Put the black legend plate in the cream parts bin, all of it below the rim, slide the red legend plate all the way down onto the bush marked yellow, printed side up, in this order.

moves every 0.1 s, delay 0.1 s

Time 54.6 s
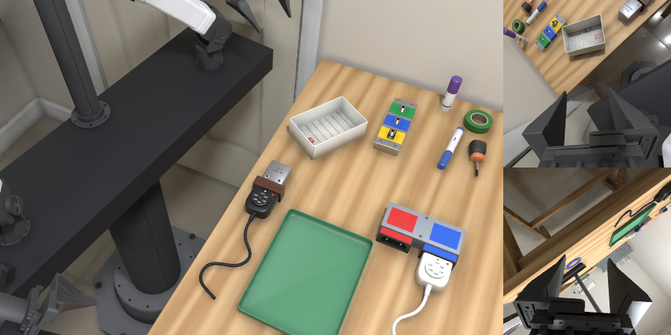C551 R426697328580559491549442565075 L509665484538587469412523458075

hold
L504501501502501499500
L510502502505504499500
L517505502508508498500
L524507501510512498500
L527509497511516497500
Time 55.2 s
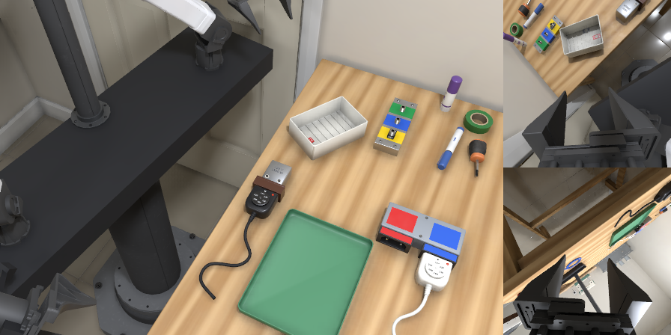C551 R426697328580559491549442565075 L511666483535588469410523464075

L529510494512519497500
L530511491512522497500
L530511490513523497500
L530511490513524497500
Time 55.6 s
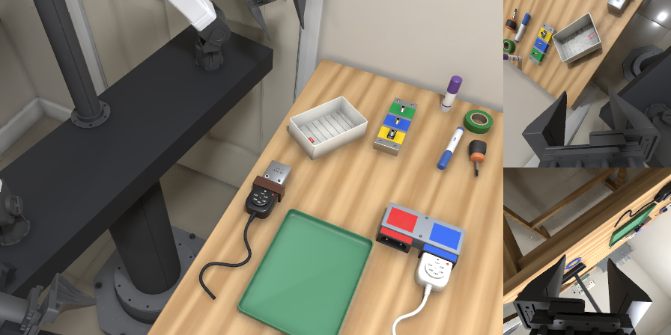C551 R426697328580559491549442565075 L517669479528591470404525486075

L528512490513525498500
L528512491513525498500
L526513491513526498497
L526512490512526498500
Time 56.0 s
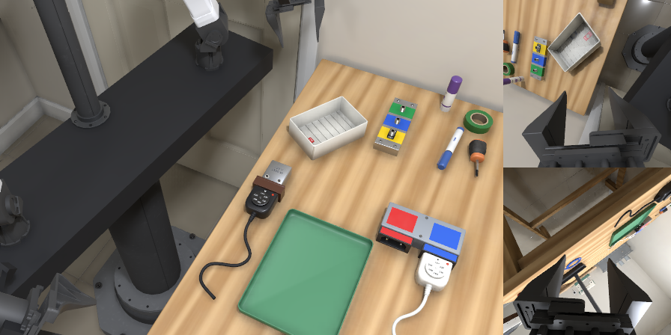C551 R426697328580559491549442565075 L525672475520594473404524512075

L526512490512527498500
L526512490512527497500
L526512490512527497496
L525512490511527496500
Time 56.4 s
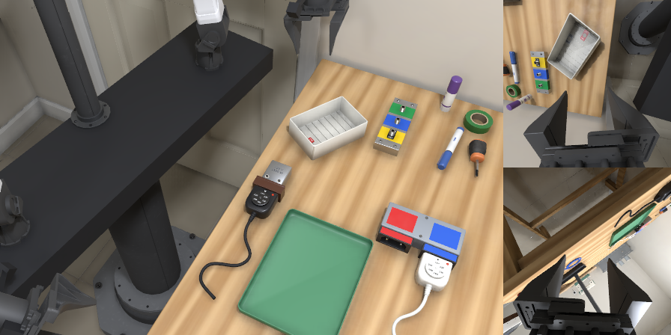C551 R426697328580559491549442565075 L532676470514597478410521539068

L526513489511528496500
L527513489511528495500
L527512489510528495497
L528512489510528494500
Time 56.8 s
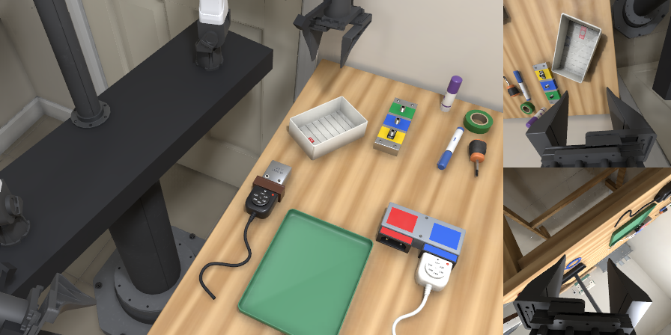C551 R426697328580559491549442565075 L539679466511598484424519562065

L528511489509528493500
L528512489509529493500
L528512489509529492496
L528512489508529491500
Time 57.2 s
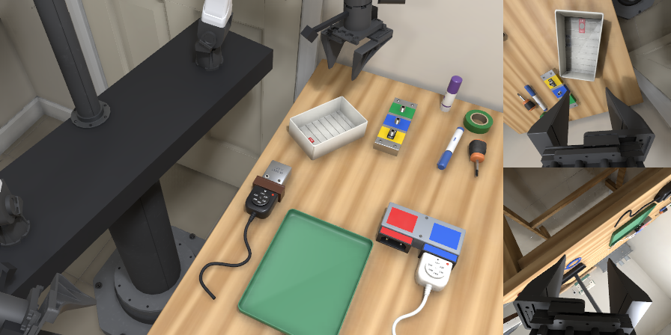C551 R426697328580559491549442565075 L547683461512599488443517580061

L528512489508529491500
L529511488507528490500
L530511488507529490494
L530511487506529489500
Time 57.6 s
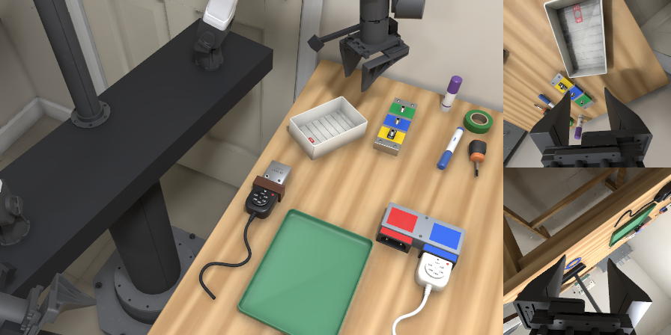C551 R426697328580559491549442565075 L555686456517598491467514593055

L531511487506529489497
L530510487505529489500
L530510486505529488496
L530510486505529488500
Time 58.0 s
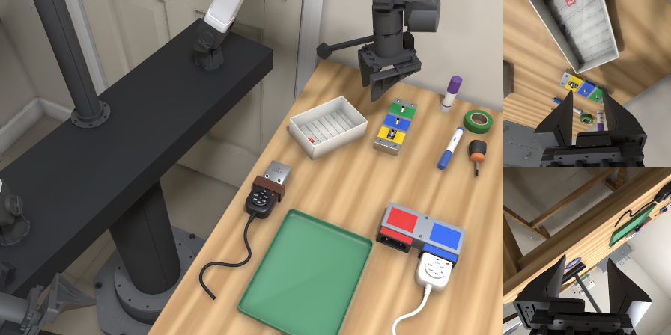C551 R426697328580559491549442565075 L562689452523597490493512599048

L530511486505528489497
L530510486505528489500
L528510486505527489500
L525509487504525490500
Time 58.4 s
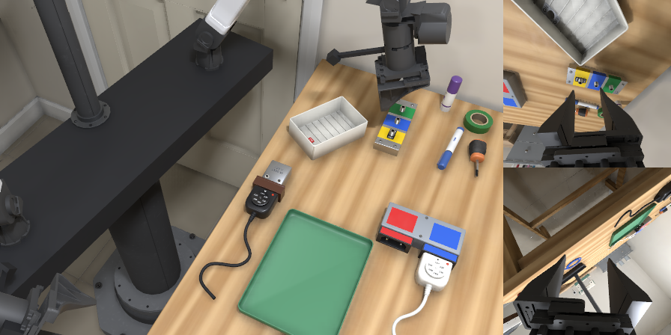C551 R426697328580559491549442565075 L570692447528595487519508598045

L523509487503523491497
L520511489502520492500
L516515492502516494500
L510517494502512496500
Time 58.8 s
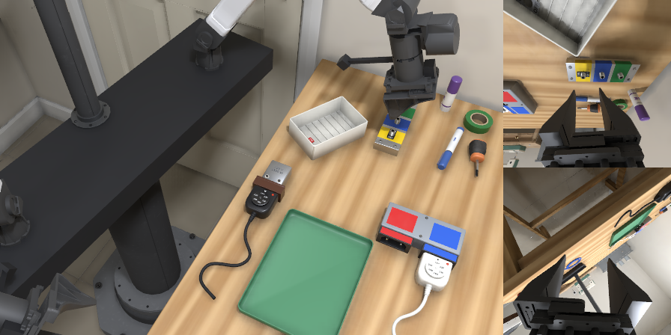C551 R426697328580559491549442565075 L575695444532593484539503592042

L506516497
L502512498501505499500
L501508499
hold
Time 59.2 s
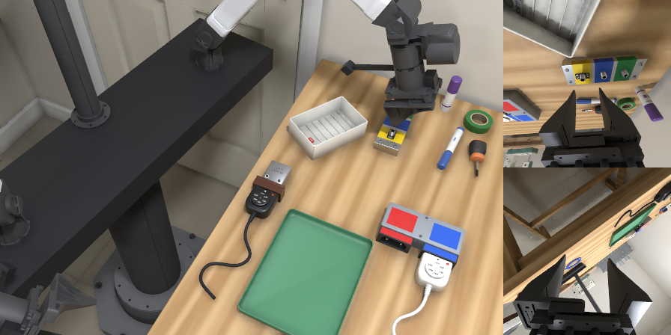C551 R426697328580559491549442565075 L576700443533593483545500589042

hold
hold
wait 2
L502507496498502499500
L504512493
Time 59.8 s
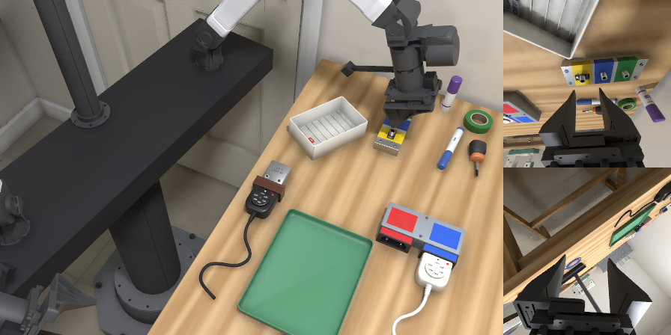C551 R426697328580559491549442565075 L576700443533593483546500589042

L504516491497503498500
L504518491497503498500
L502518492
L502517493498502499500
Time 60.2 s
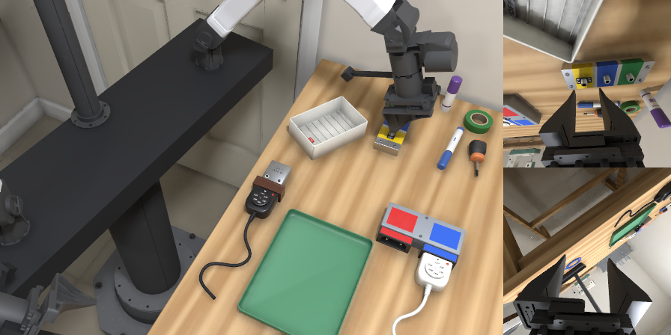C551 R426697328580559491549442565075 L576704442533593482547501588042

L502514495
L502511496
L502509497
L501508498499501500500
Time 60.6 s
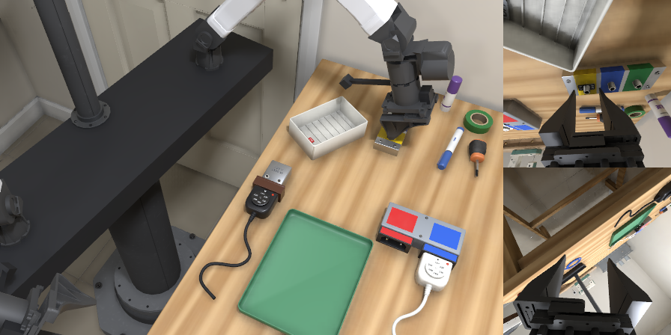C551 R426697328580559491549442565075 L576708441533593481547502588042

hold
L500505498
hold
L500504498499502500483
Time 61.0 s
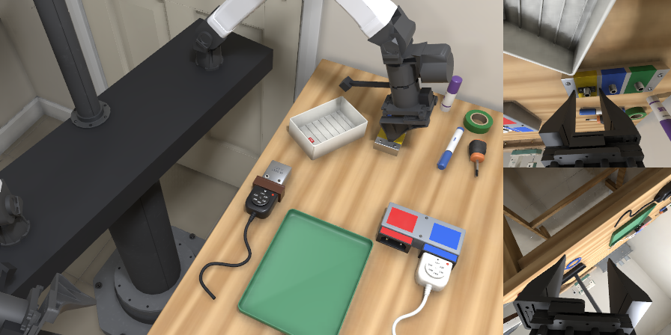C551 R426697328580559491549442565075 L576709441533593481547502588042

hold
L500503499500501500500
hold
hold
L500503499500501500494
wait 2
L498496499500501501500
L496489500
L496485500500501502500
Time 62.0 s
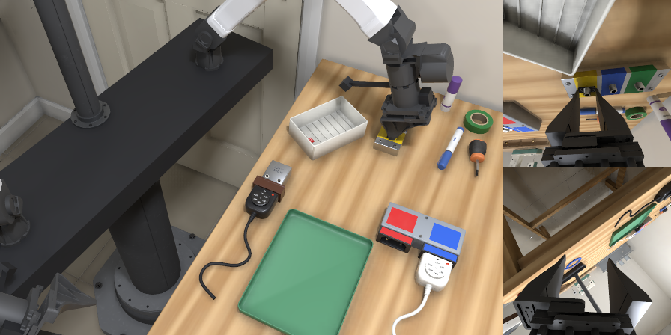C551 R426697328580559491549442565075 L576709441533592480548502588029

L495482501
L495480501499504502500
L493478501499508502500
L487476500498514501500
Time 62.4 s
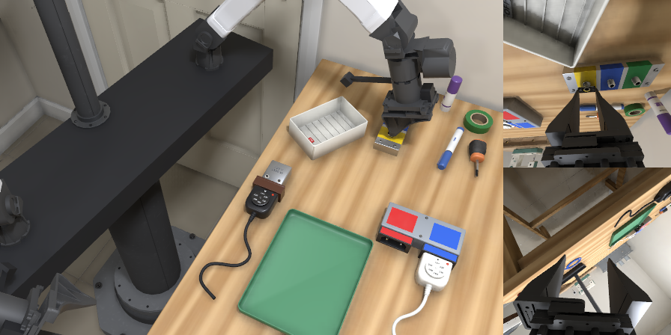C551 R426697328580559491549442565075 L576705441532592480548502588029

L480475499498520500500
L468478501498525498500
L457485504498528497500
L450492507499528497500
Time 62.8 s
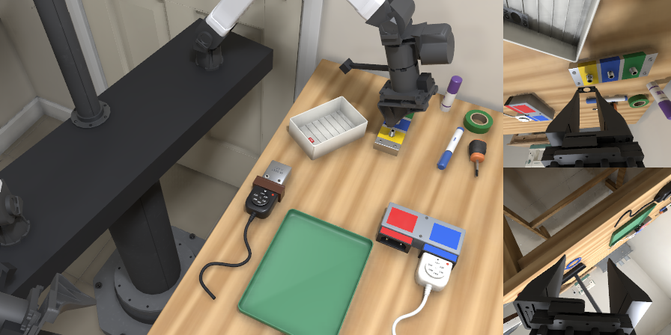C551 R426697328580559491549442565075 L572698441530592475559503581029

L450496507499528496500
L455499506499525496500
L461501506499523496500
L469502505499519497500
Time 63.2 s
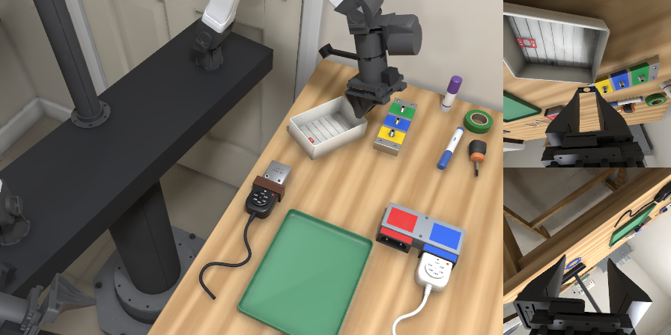C551 R426697328580559491549442565075 L554697446522592468578502562029

L475502504499516497500
L483501502499512497500
L489500501499509498500
hold
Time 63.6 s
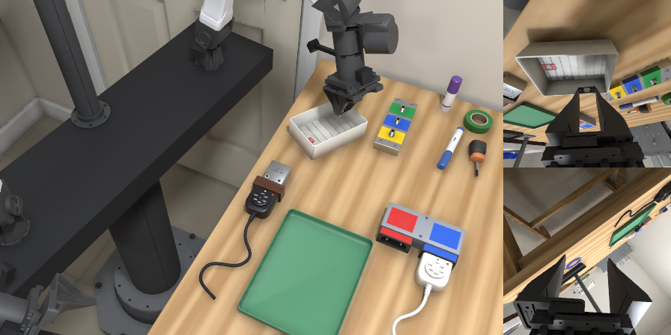C551 R426697328580559491549442565075 L545698448519592466586501551029

hold
hold
hold
hold
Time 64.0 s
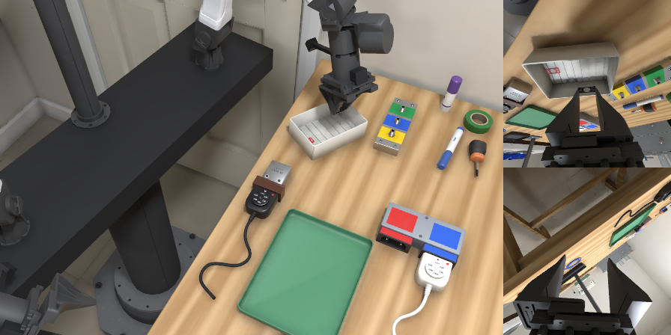C551 R426697328580559491549442565075 L544698448518592465588501548029

L503508495497500498500
L506518493496499497500
L505529492
L505534492
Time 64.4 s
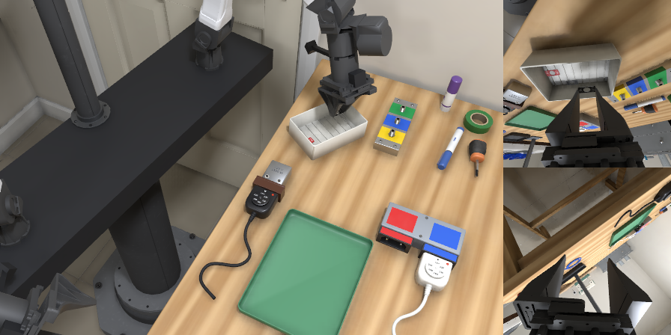C551 R426697328580559491549442565075 L544702448518592465588501548029

L504532493497499498500
L504528494
L503521495498499499500
L502515496
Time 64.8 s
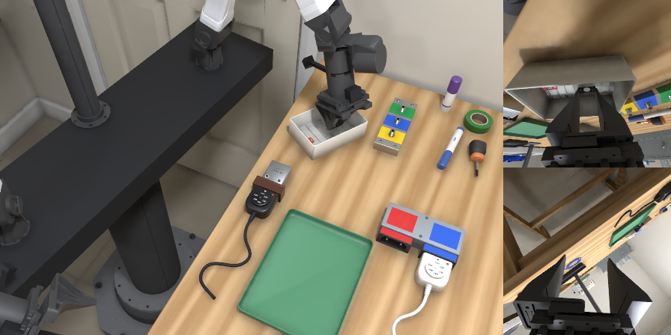C551 R426697328580559491549442565075 L543712448518592465587502549029

L501509497499499500500
L500505498499500500510
L500502498499500500508
hold
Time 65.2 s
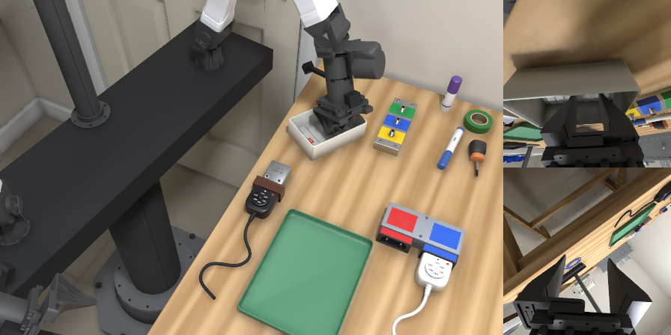C551 R426697328580559491549442565075 L543714447518592465587501549038

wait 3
L499492501501498501500
L498484503502496501500
L499482501502492500500
L500487500501488499500
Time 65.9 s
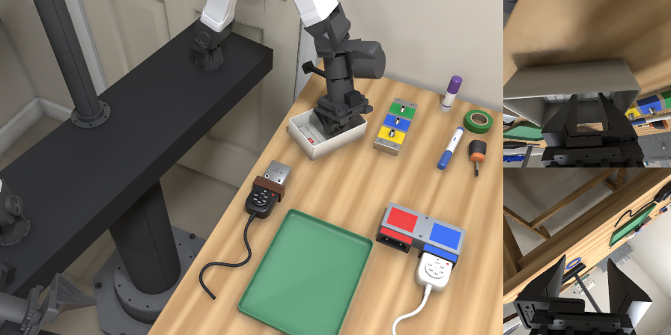C551 R426697328580559491549442565075 L544711447519592465587501550037

L497495500501484501500
L497499500501482502497
L496500499501480503500
L495500499501480503500
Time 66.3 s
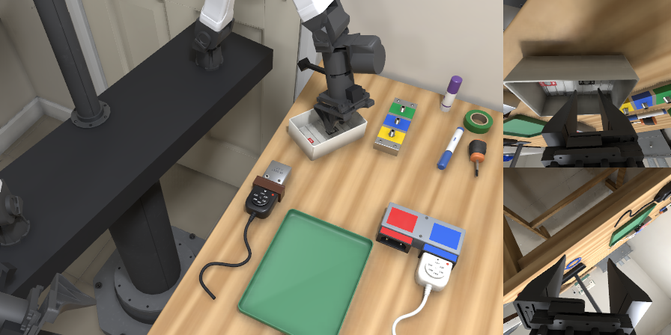C551 R426697328580559491549442565075 L543709447522592468580501559034

L493500500502479503500
L492501501502479504500
L492501501502479504500
L492501501502479504500
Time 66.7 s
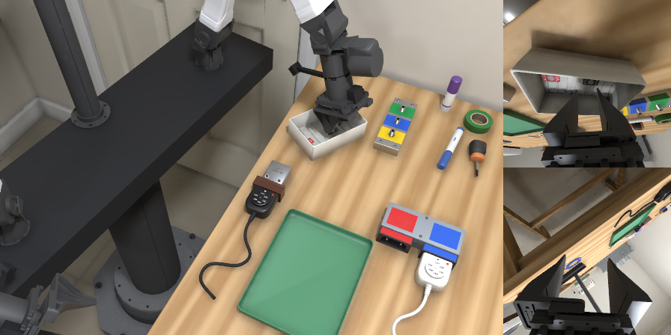C551 R426697328580559491549442565075 L541710446525593472569503572034

L492501501502479504500
L492502501502479504500
L493502501502479504500
L493502500502479504500
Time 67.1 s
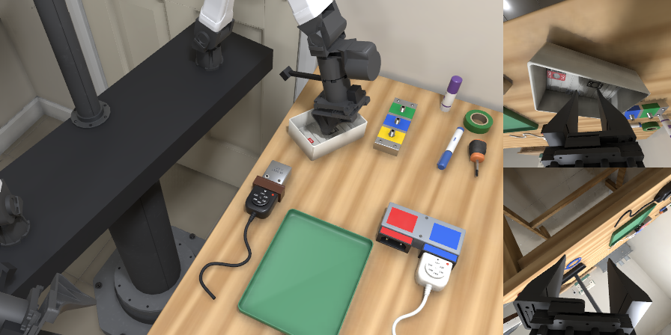C551 R426697328580559491549442565075 L539710446526594478556504583034

L493502500502480504500
L493502500502480504497
L493502500502479504500
L493501500502479504500
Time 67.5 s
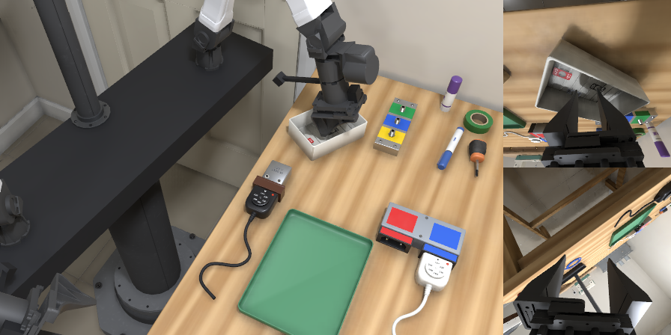C551 R426697328580559491549442565075 L537710445526595483541505591031

L493501500502479503500
L493501500502479503500
L492501500502480503500
L493501500502480503500
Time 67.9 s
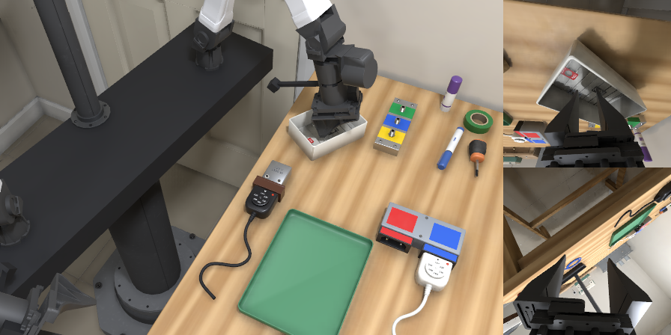C551 R426697328580559491549442565075 L536710444526596488525505597031

L493501500502479503500
L493501500502479504500
L493501500502479504500
L493501500502479504497
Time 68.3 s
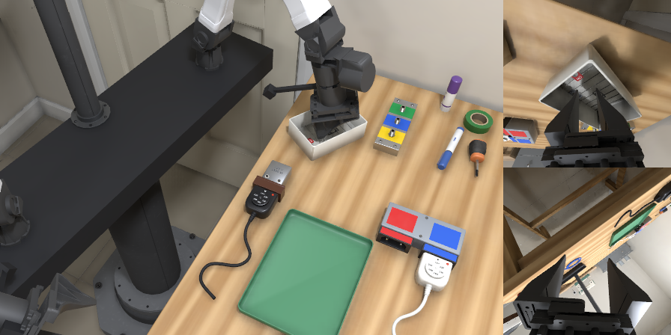C551 R426697328580559491549442565075 L534710443525597493508505600031

L492501500502480503497
L492501500502480503500
L492501500502480503500
L493501499502479503500
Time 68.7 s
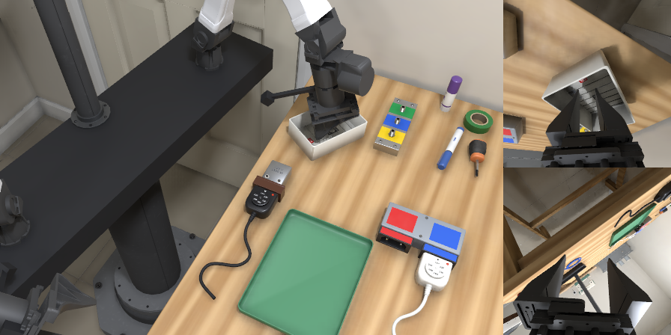C551 R426697328580559491549442565075 L532711443523597498491504599028

L493501499502479503500
L493501499502480503500
L493501499502480503500
L494501499502481503500
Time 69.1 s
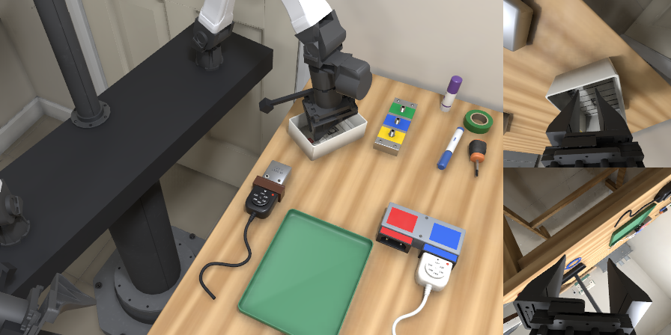C551 R426697328580559491549442565075 L530711442520598502474503596028

L495501499502483502500
L496501500501486502500
L497501500501488501500
L498501500501490501500
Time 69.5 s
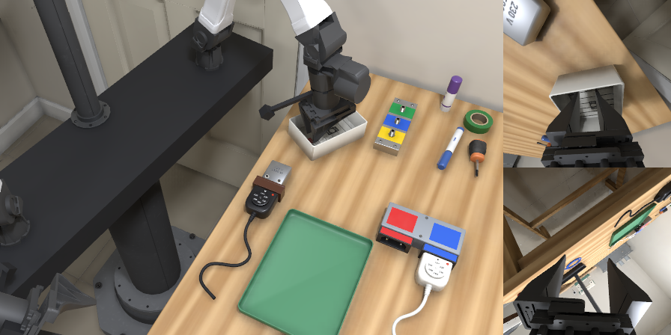C551 R426697328580559491549442565075 L529711441517598505460502592028

hold
hold
L500500501501496500500
hold
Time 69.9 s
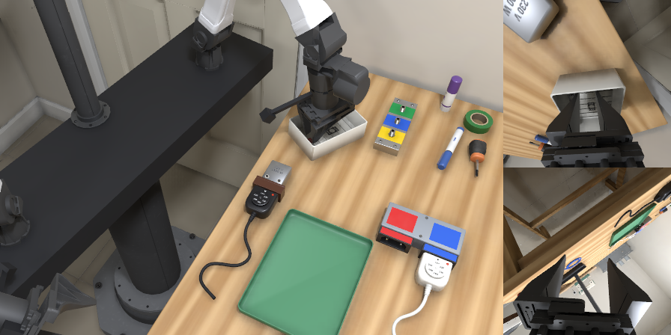C551 R426697328580559491549442565075 L528711440516598506455502589028

hold
hold
hold
L498504498499498501500
L496507495498497501500
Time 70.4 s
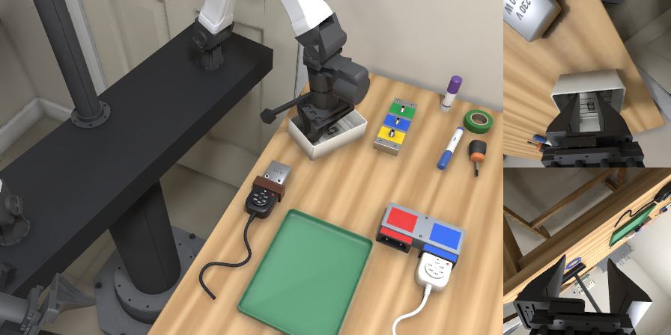C551 R426697328580559491549442565075 L528711440516598506453502588028

L495510494497497501500
L495510494497497501500
L498509495
L500507496498498500500
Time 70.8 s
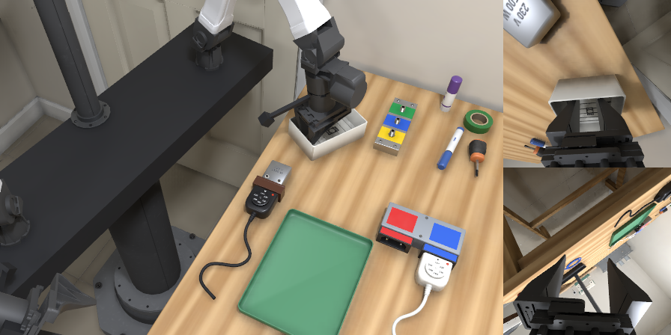C551 R426697328580559491549442565075 L527713440514599506452502587028

L500505497
L500503497499499500500
hold
L500502498
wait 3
L500502498499499501481
hold
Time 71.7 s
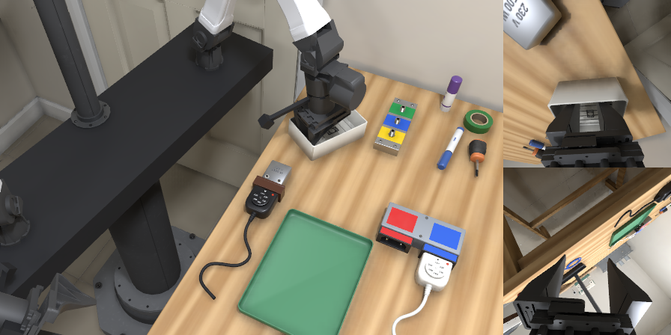C551 R426697328580559491549442565075 L527714440515599506451502587028

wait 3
L500502497
hold
hold
L499493503501500502500
L498483508502501503500
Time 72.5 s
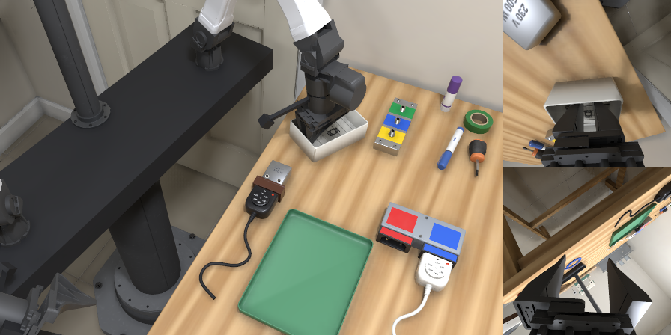C551 R426697328580559491549442565075 L527714440514599506451502587016

L500469511502502504500
L502458513502505504500
L506454510501512503500
L512456507500519501500
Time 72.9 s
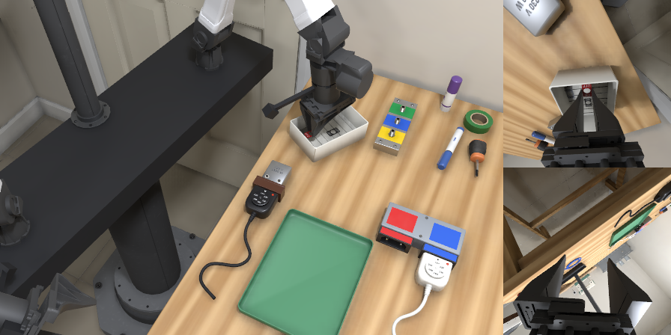C551 R426697328580559491549442565075 L530704441515599505452502588016

L522470503500526500500
L532485501499530500500
L538497502500533500500
L540503503501534501500
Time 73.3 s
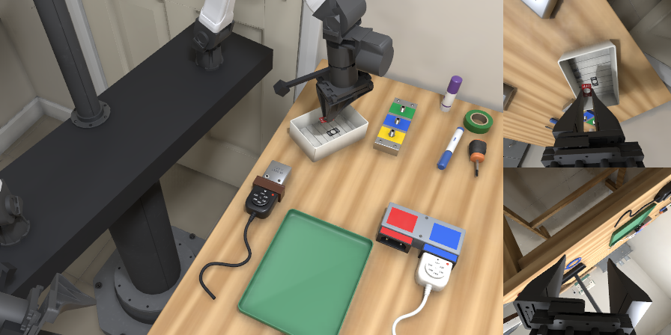C551 R426697328580559491549442565075 L540696441517598501472504596016

L540504504501535502500
L541504503501535502500
L541505504500535502500
L540505504500535502500
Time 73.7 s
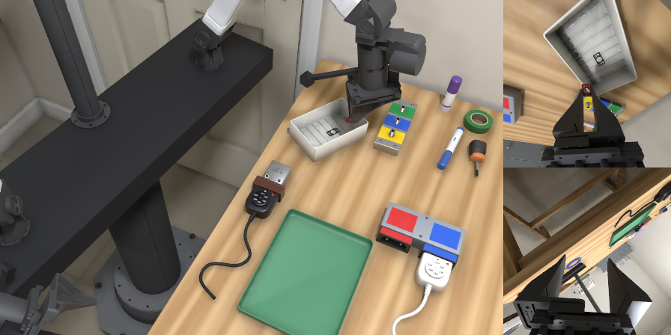C551 R426697328580559491549442565075 L554697441518598496500504600016

L538504504500534502500
L536504503500533501500
L533504503500530501500
L531505502500527500500
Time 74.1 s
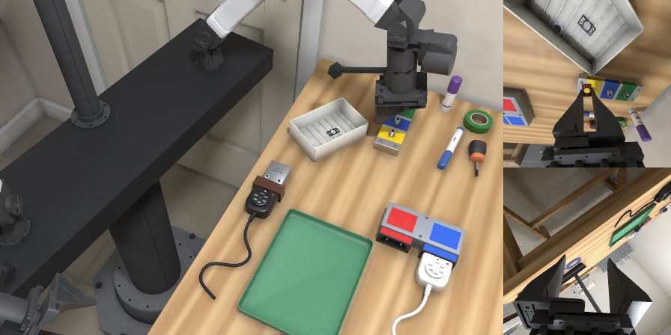C551 R426697328580559491549442565075 L568698441518598490528504596016

L528509500500522499500
L523514499500518498500
L513516500
L505516501
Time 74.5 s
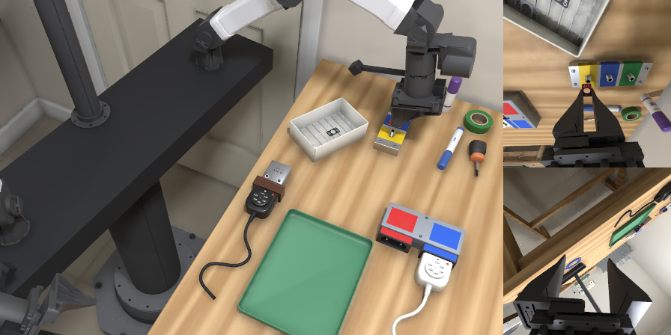C551 R426697328580559491549442565075 L576701441518598488544503590016

L502511500500505500500
L501508500
hold
hold
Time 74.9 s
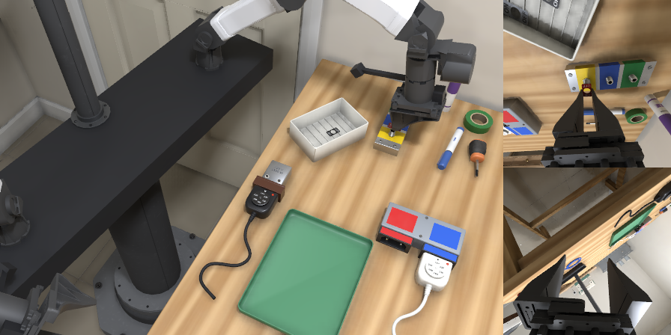C551 R426697328580559491549442565075 L576704442517598488547503588016

hold
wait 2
L501504498497501501500
L501505497495501501500
L501507497494501501500
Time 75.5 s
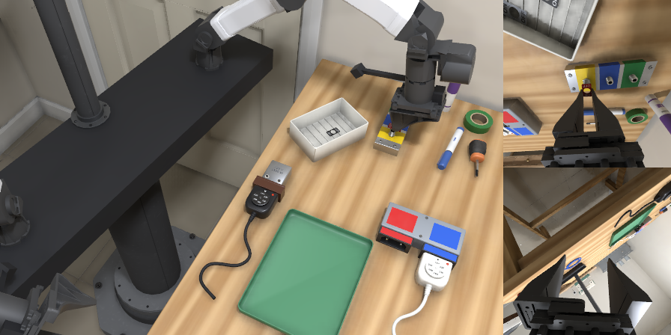C551 R426697328580559491549442565075 L577704442517598487547504588016

L501509498495501501500
L501508498
L502507498
L502506498498501500500
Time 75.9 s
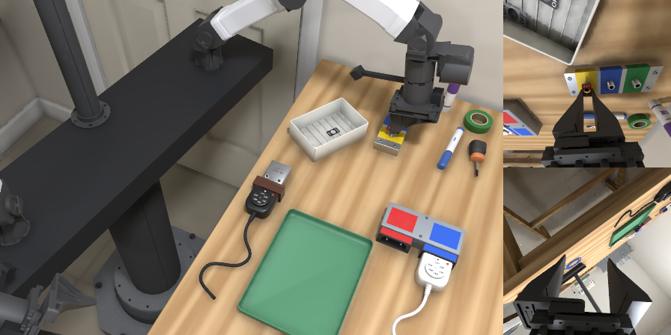C551 R426697328580559491549442565075 L576707442515597483547507588016

L502505499
L501504499
hold
hold
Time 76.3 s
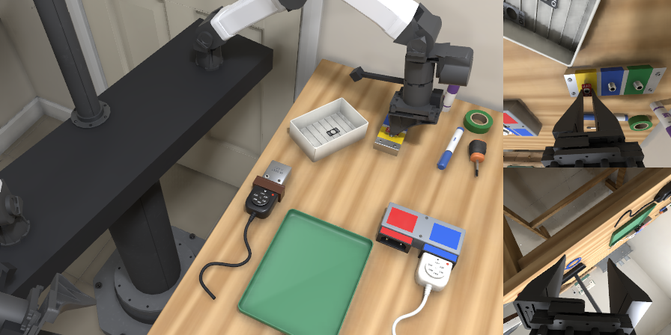C551 R426697328580559491549442565075 L576707442515597483547508588016

L501502499
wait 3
L502504499500500499500
L503507500501499499500
L503509500501498499500
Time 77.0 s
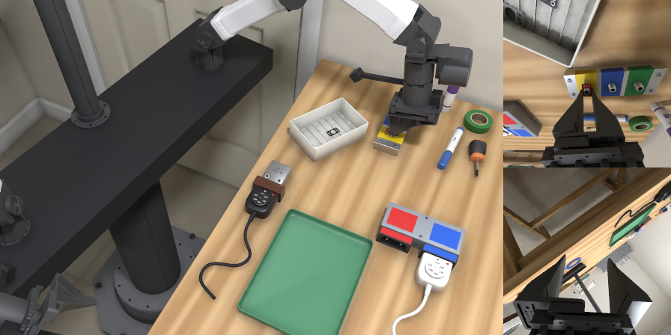C551 R426697328580559491549442565075 L576708442515597483547508588016

L503509500
L502507500
L502505500
hold
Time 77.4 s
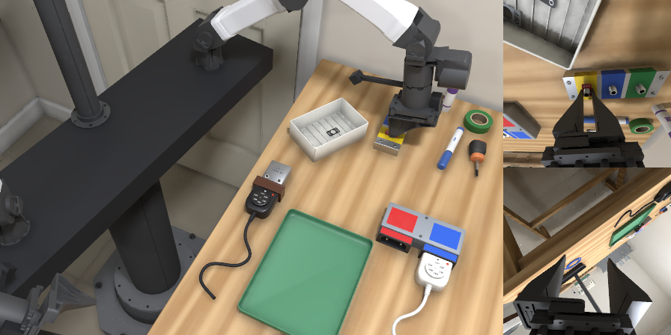C551 R426697328580559491549442565075 L576709442515597483546508588016

hold
hold
L502504501501499499512
hold
hold
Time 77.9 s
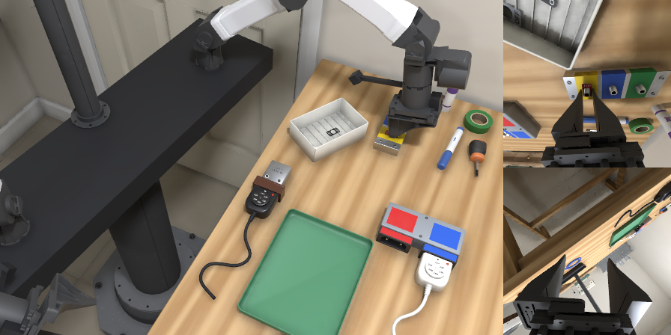C551 R426697328580559491549442565075 L576709441515597483546509588028

hold
L501498504502499500500
L498487506503499501500
L495475507503500501507
L491466508
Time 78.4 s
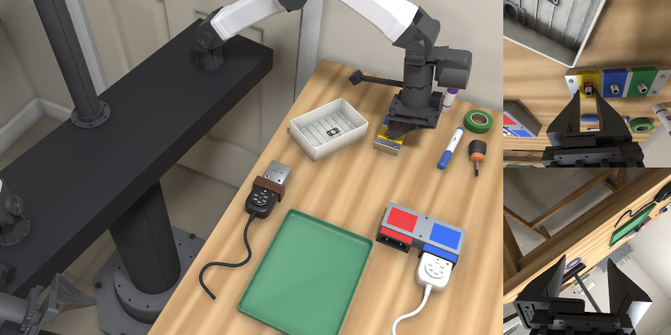C551 R426697328580559491549442565075 L576707441516597483546508589029

L486462509502500502519
L483463510
L481468511501500501509
L482473511
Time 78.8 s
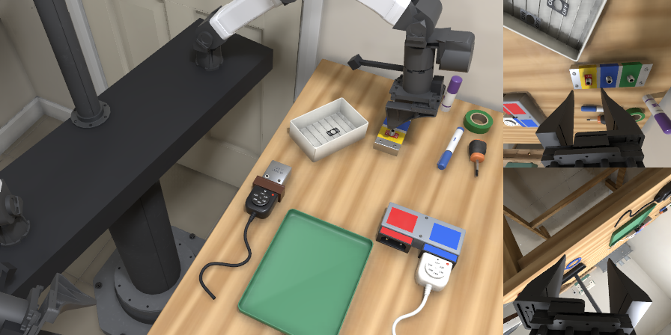C551 R426697328580559491549442565075 L573696443516597483546508589057

L485479509501500501503
L491484507
L494489505501500500500
hold
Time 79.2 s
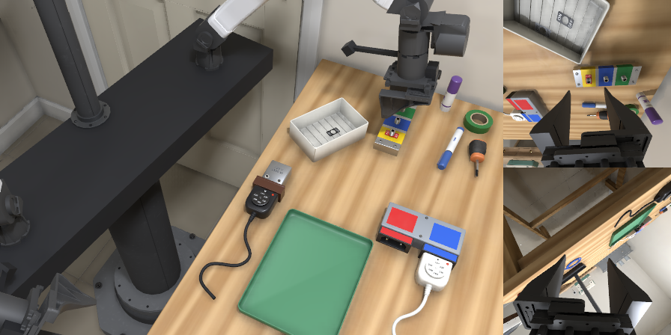C551 R426697328580559491549442565075 L570691445516597484545508589060

hold
hold
hold
hold
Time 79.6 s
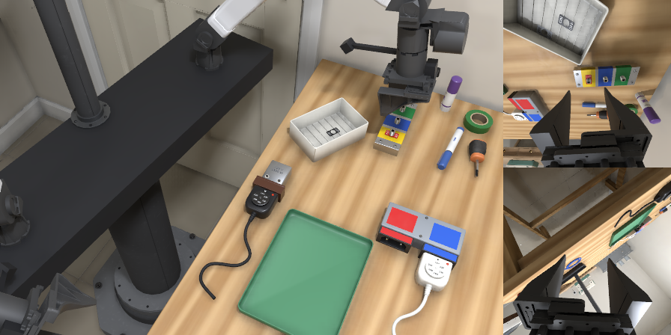C551 R426697328580559491549442565075 L569690445516597484545508589060

hold
hold
hold
hold
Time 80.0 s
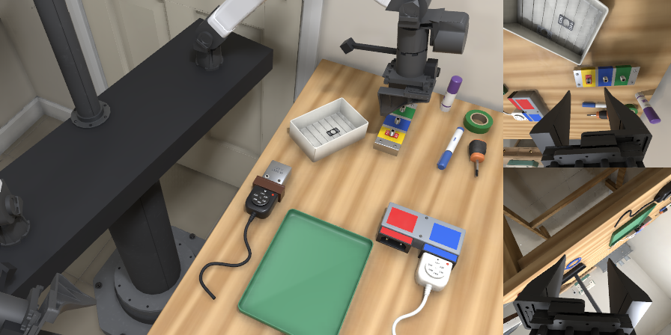C551 R426697328580559491549442565075 L569690445516597484545508589060

hold
hold
hold
hold
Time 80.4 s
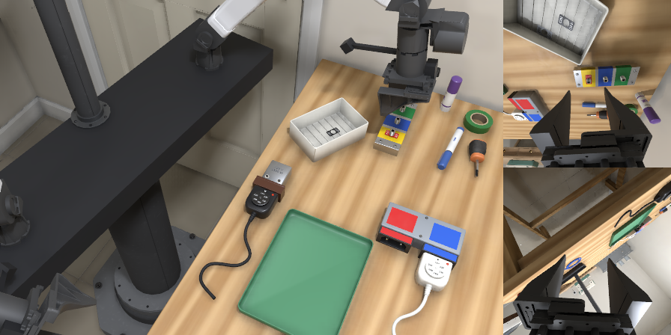C551 R426697328580559491549442565075 L569690445516597484545508589060

done
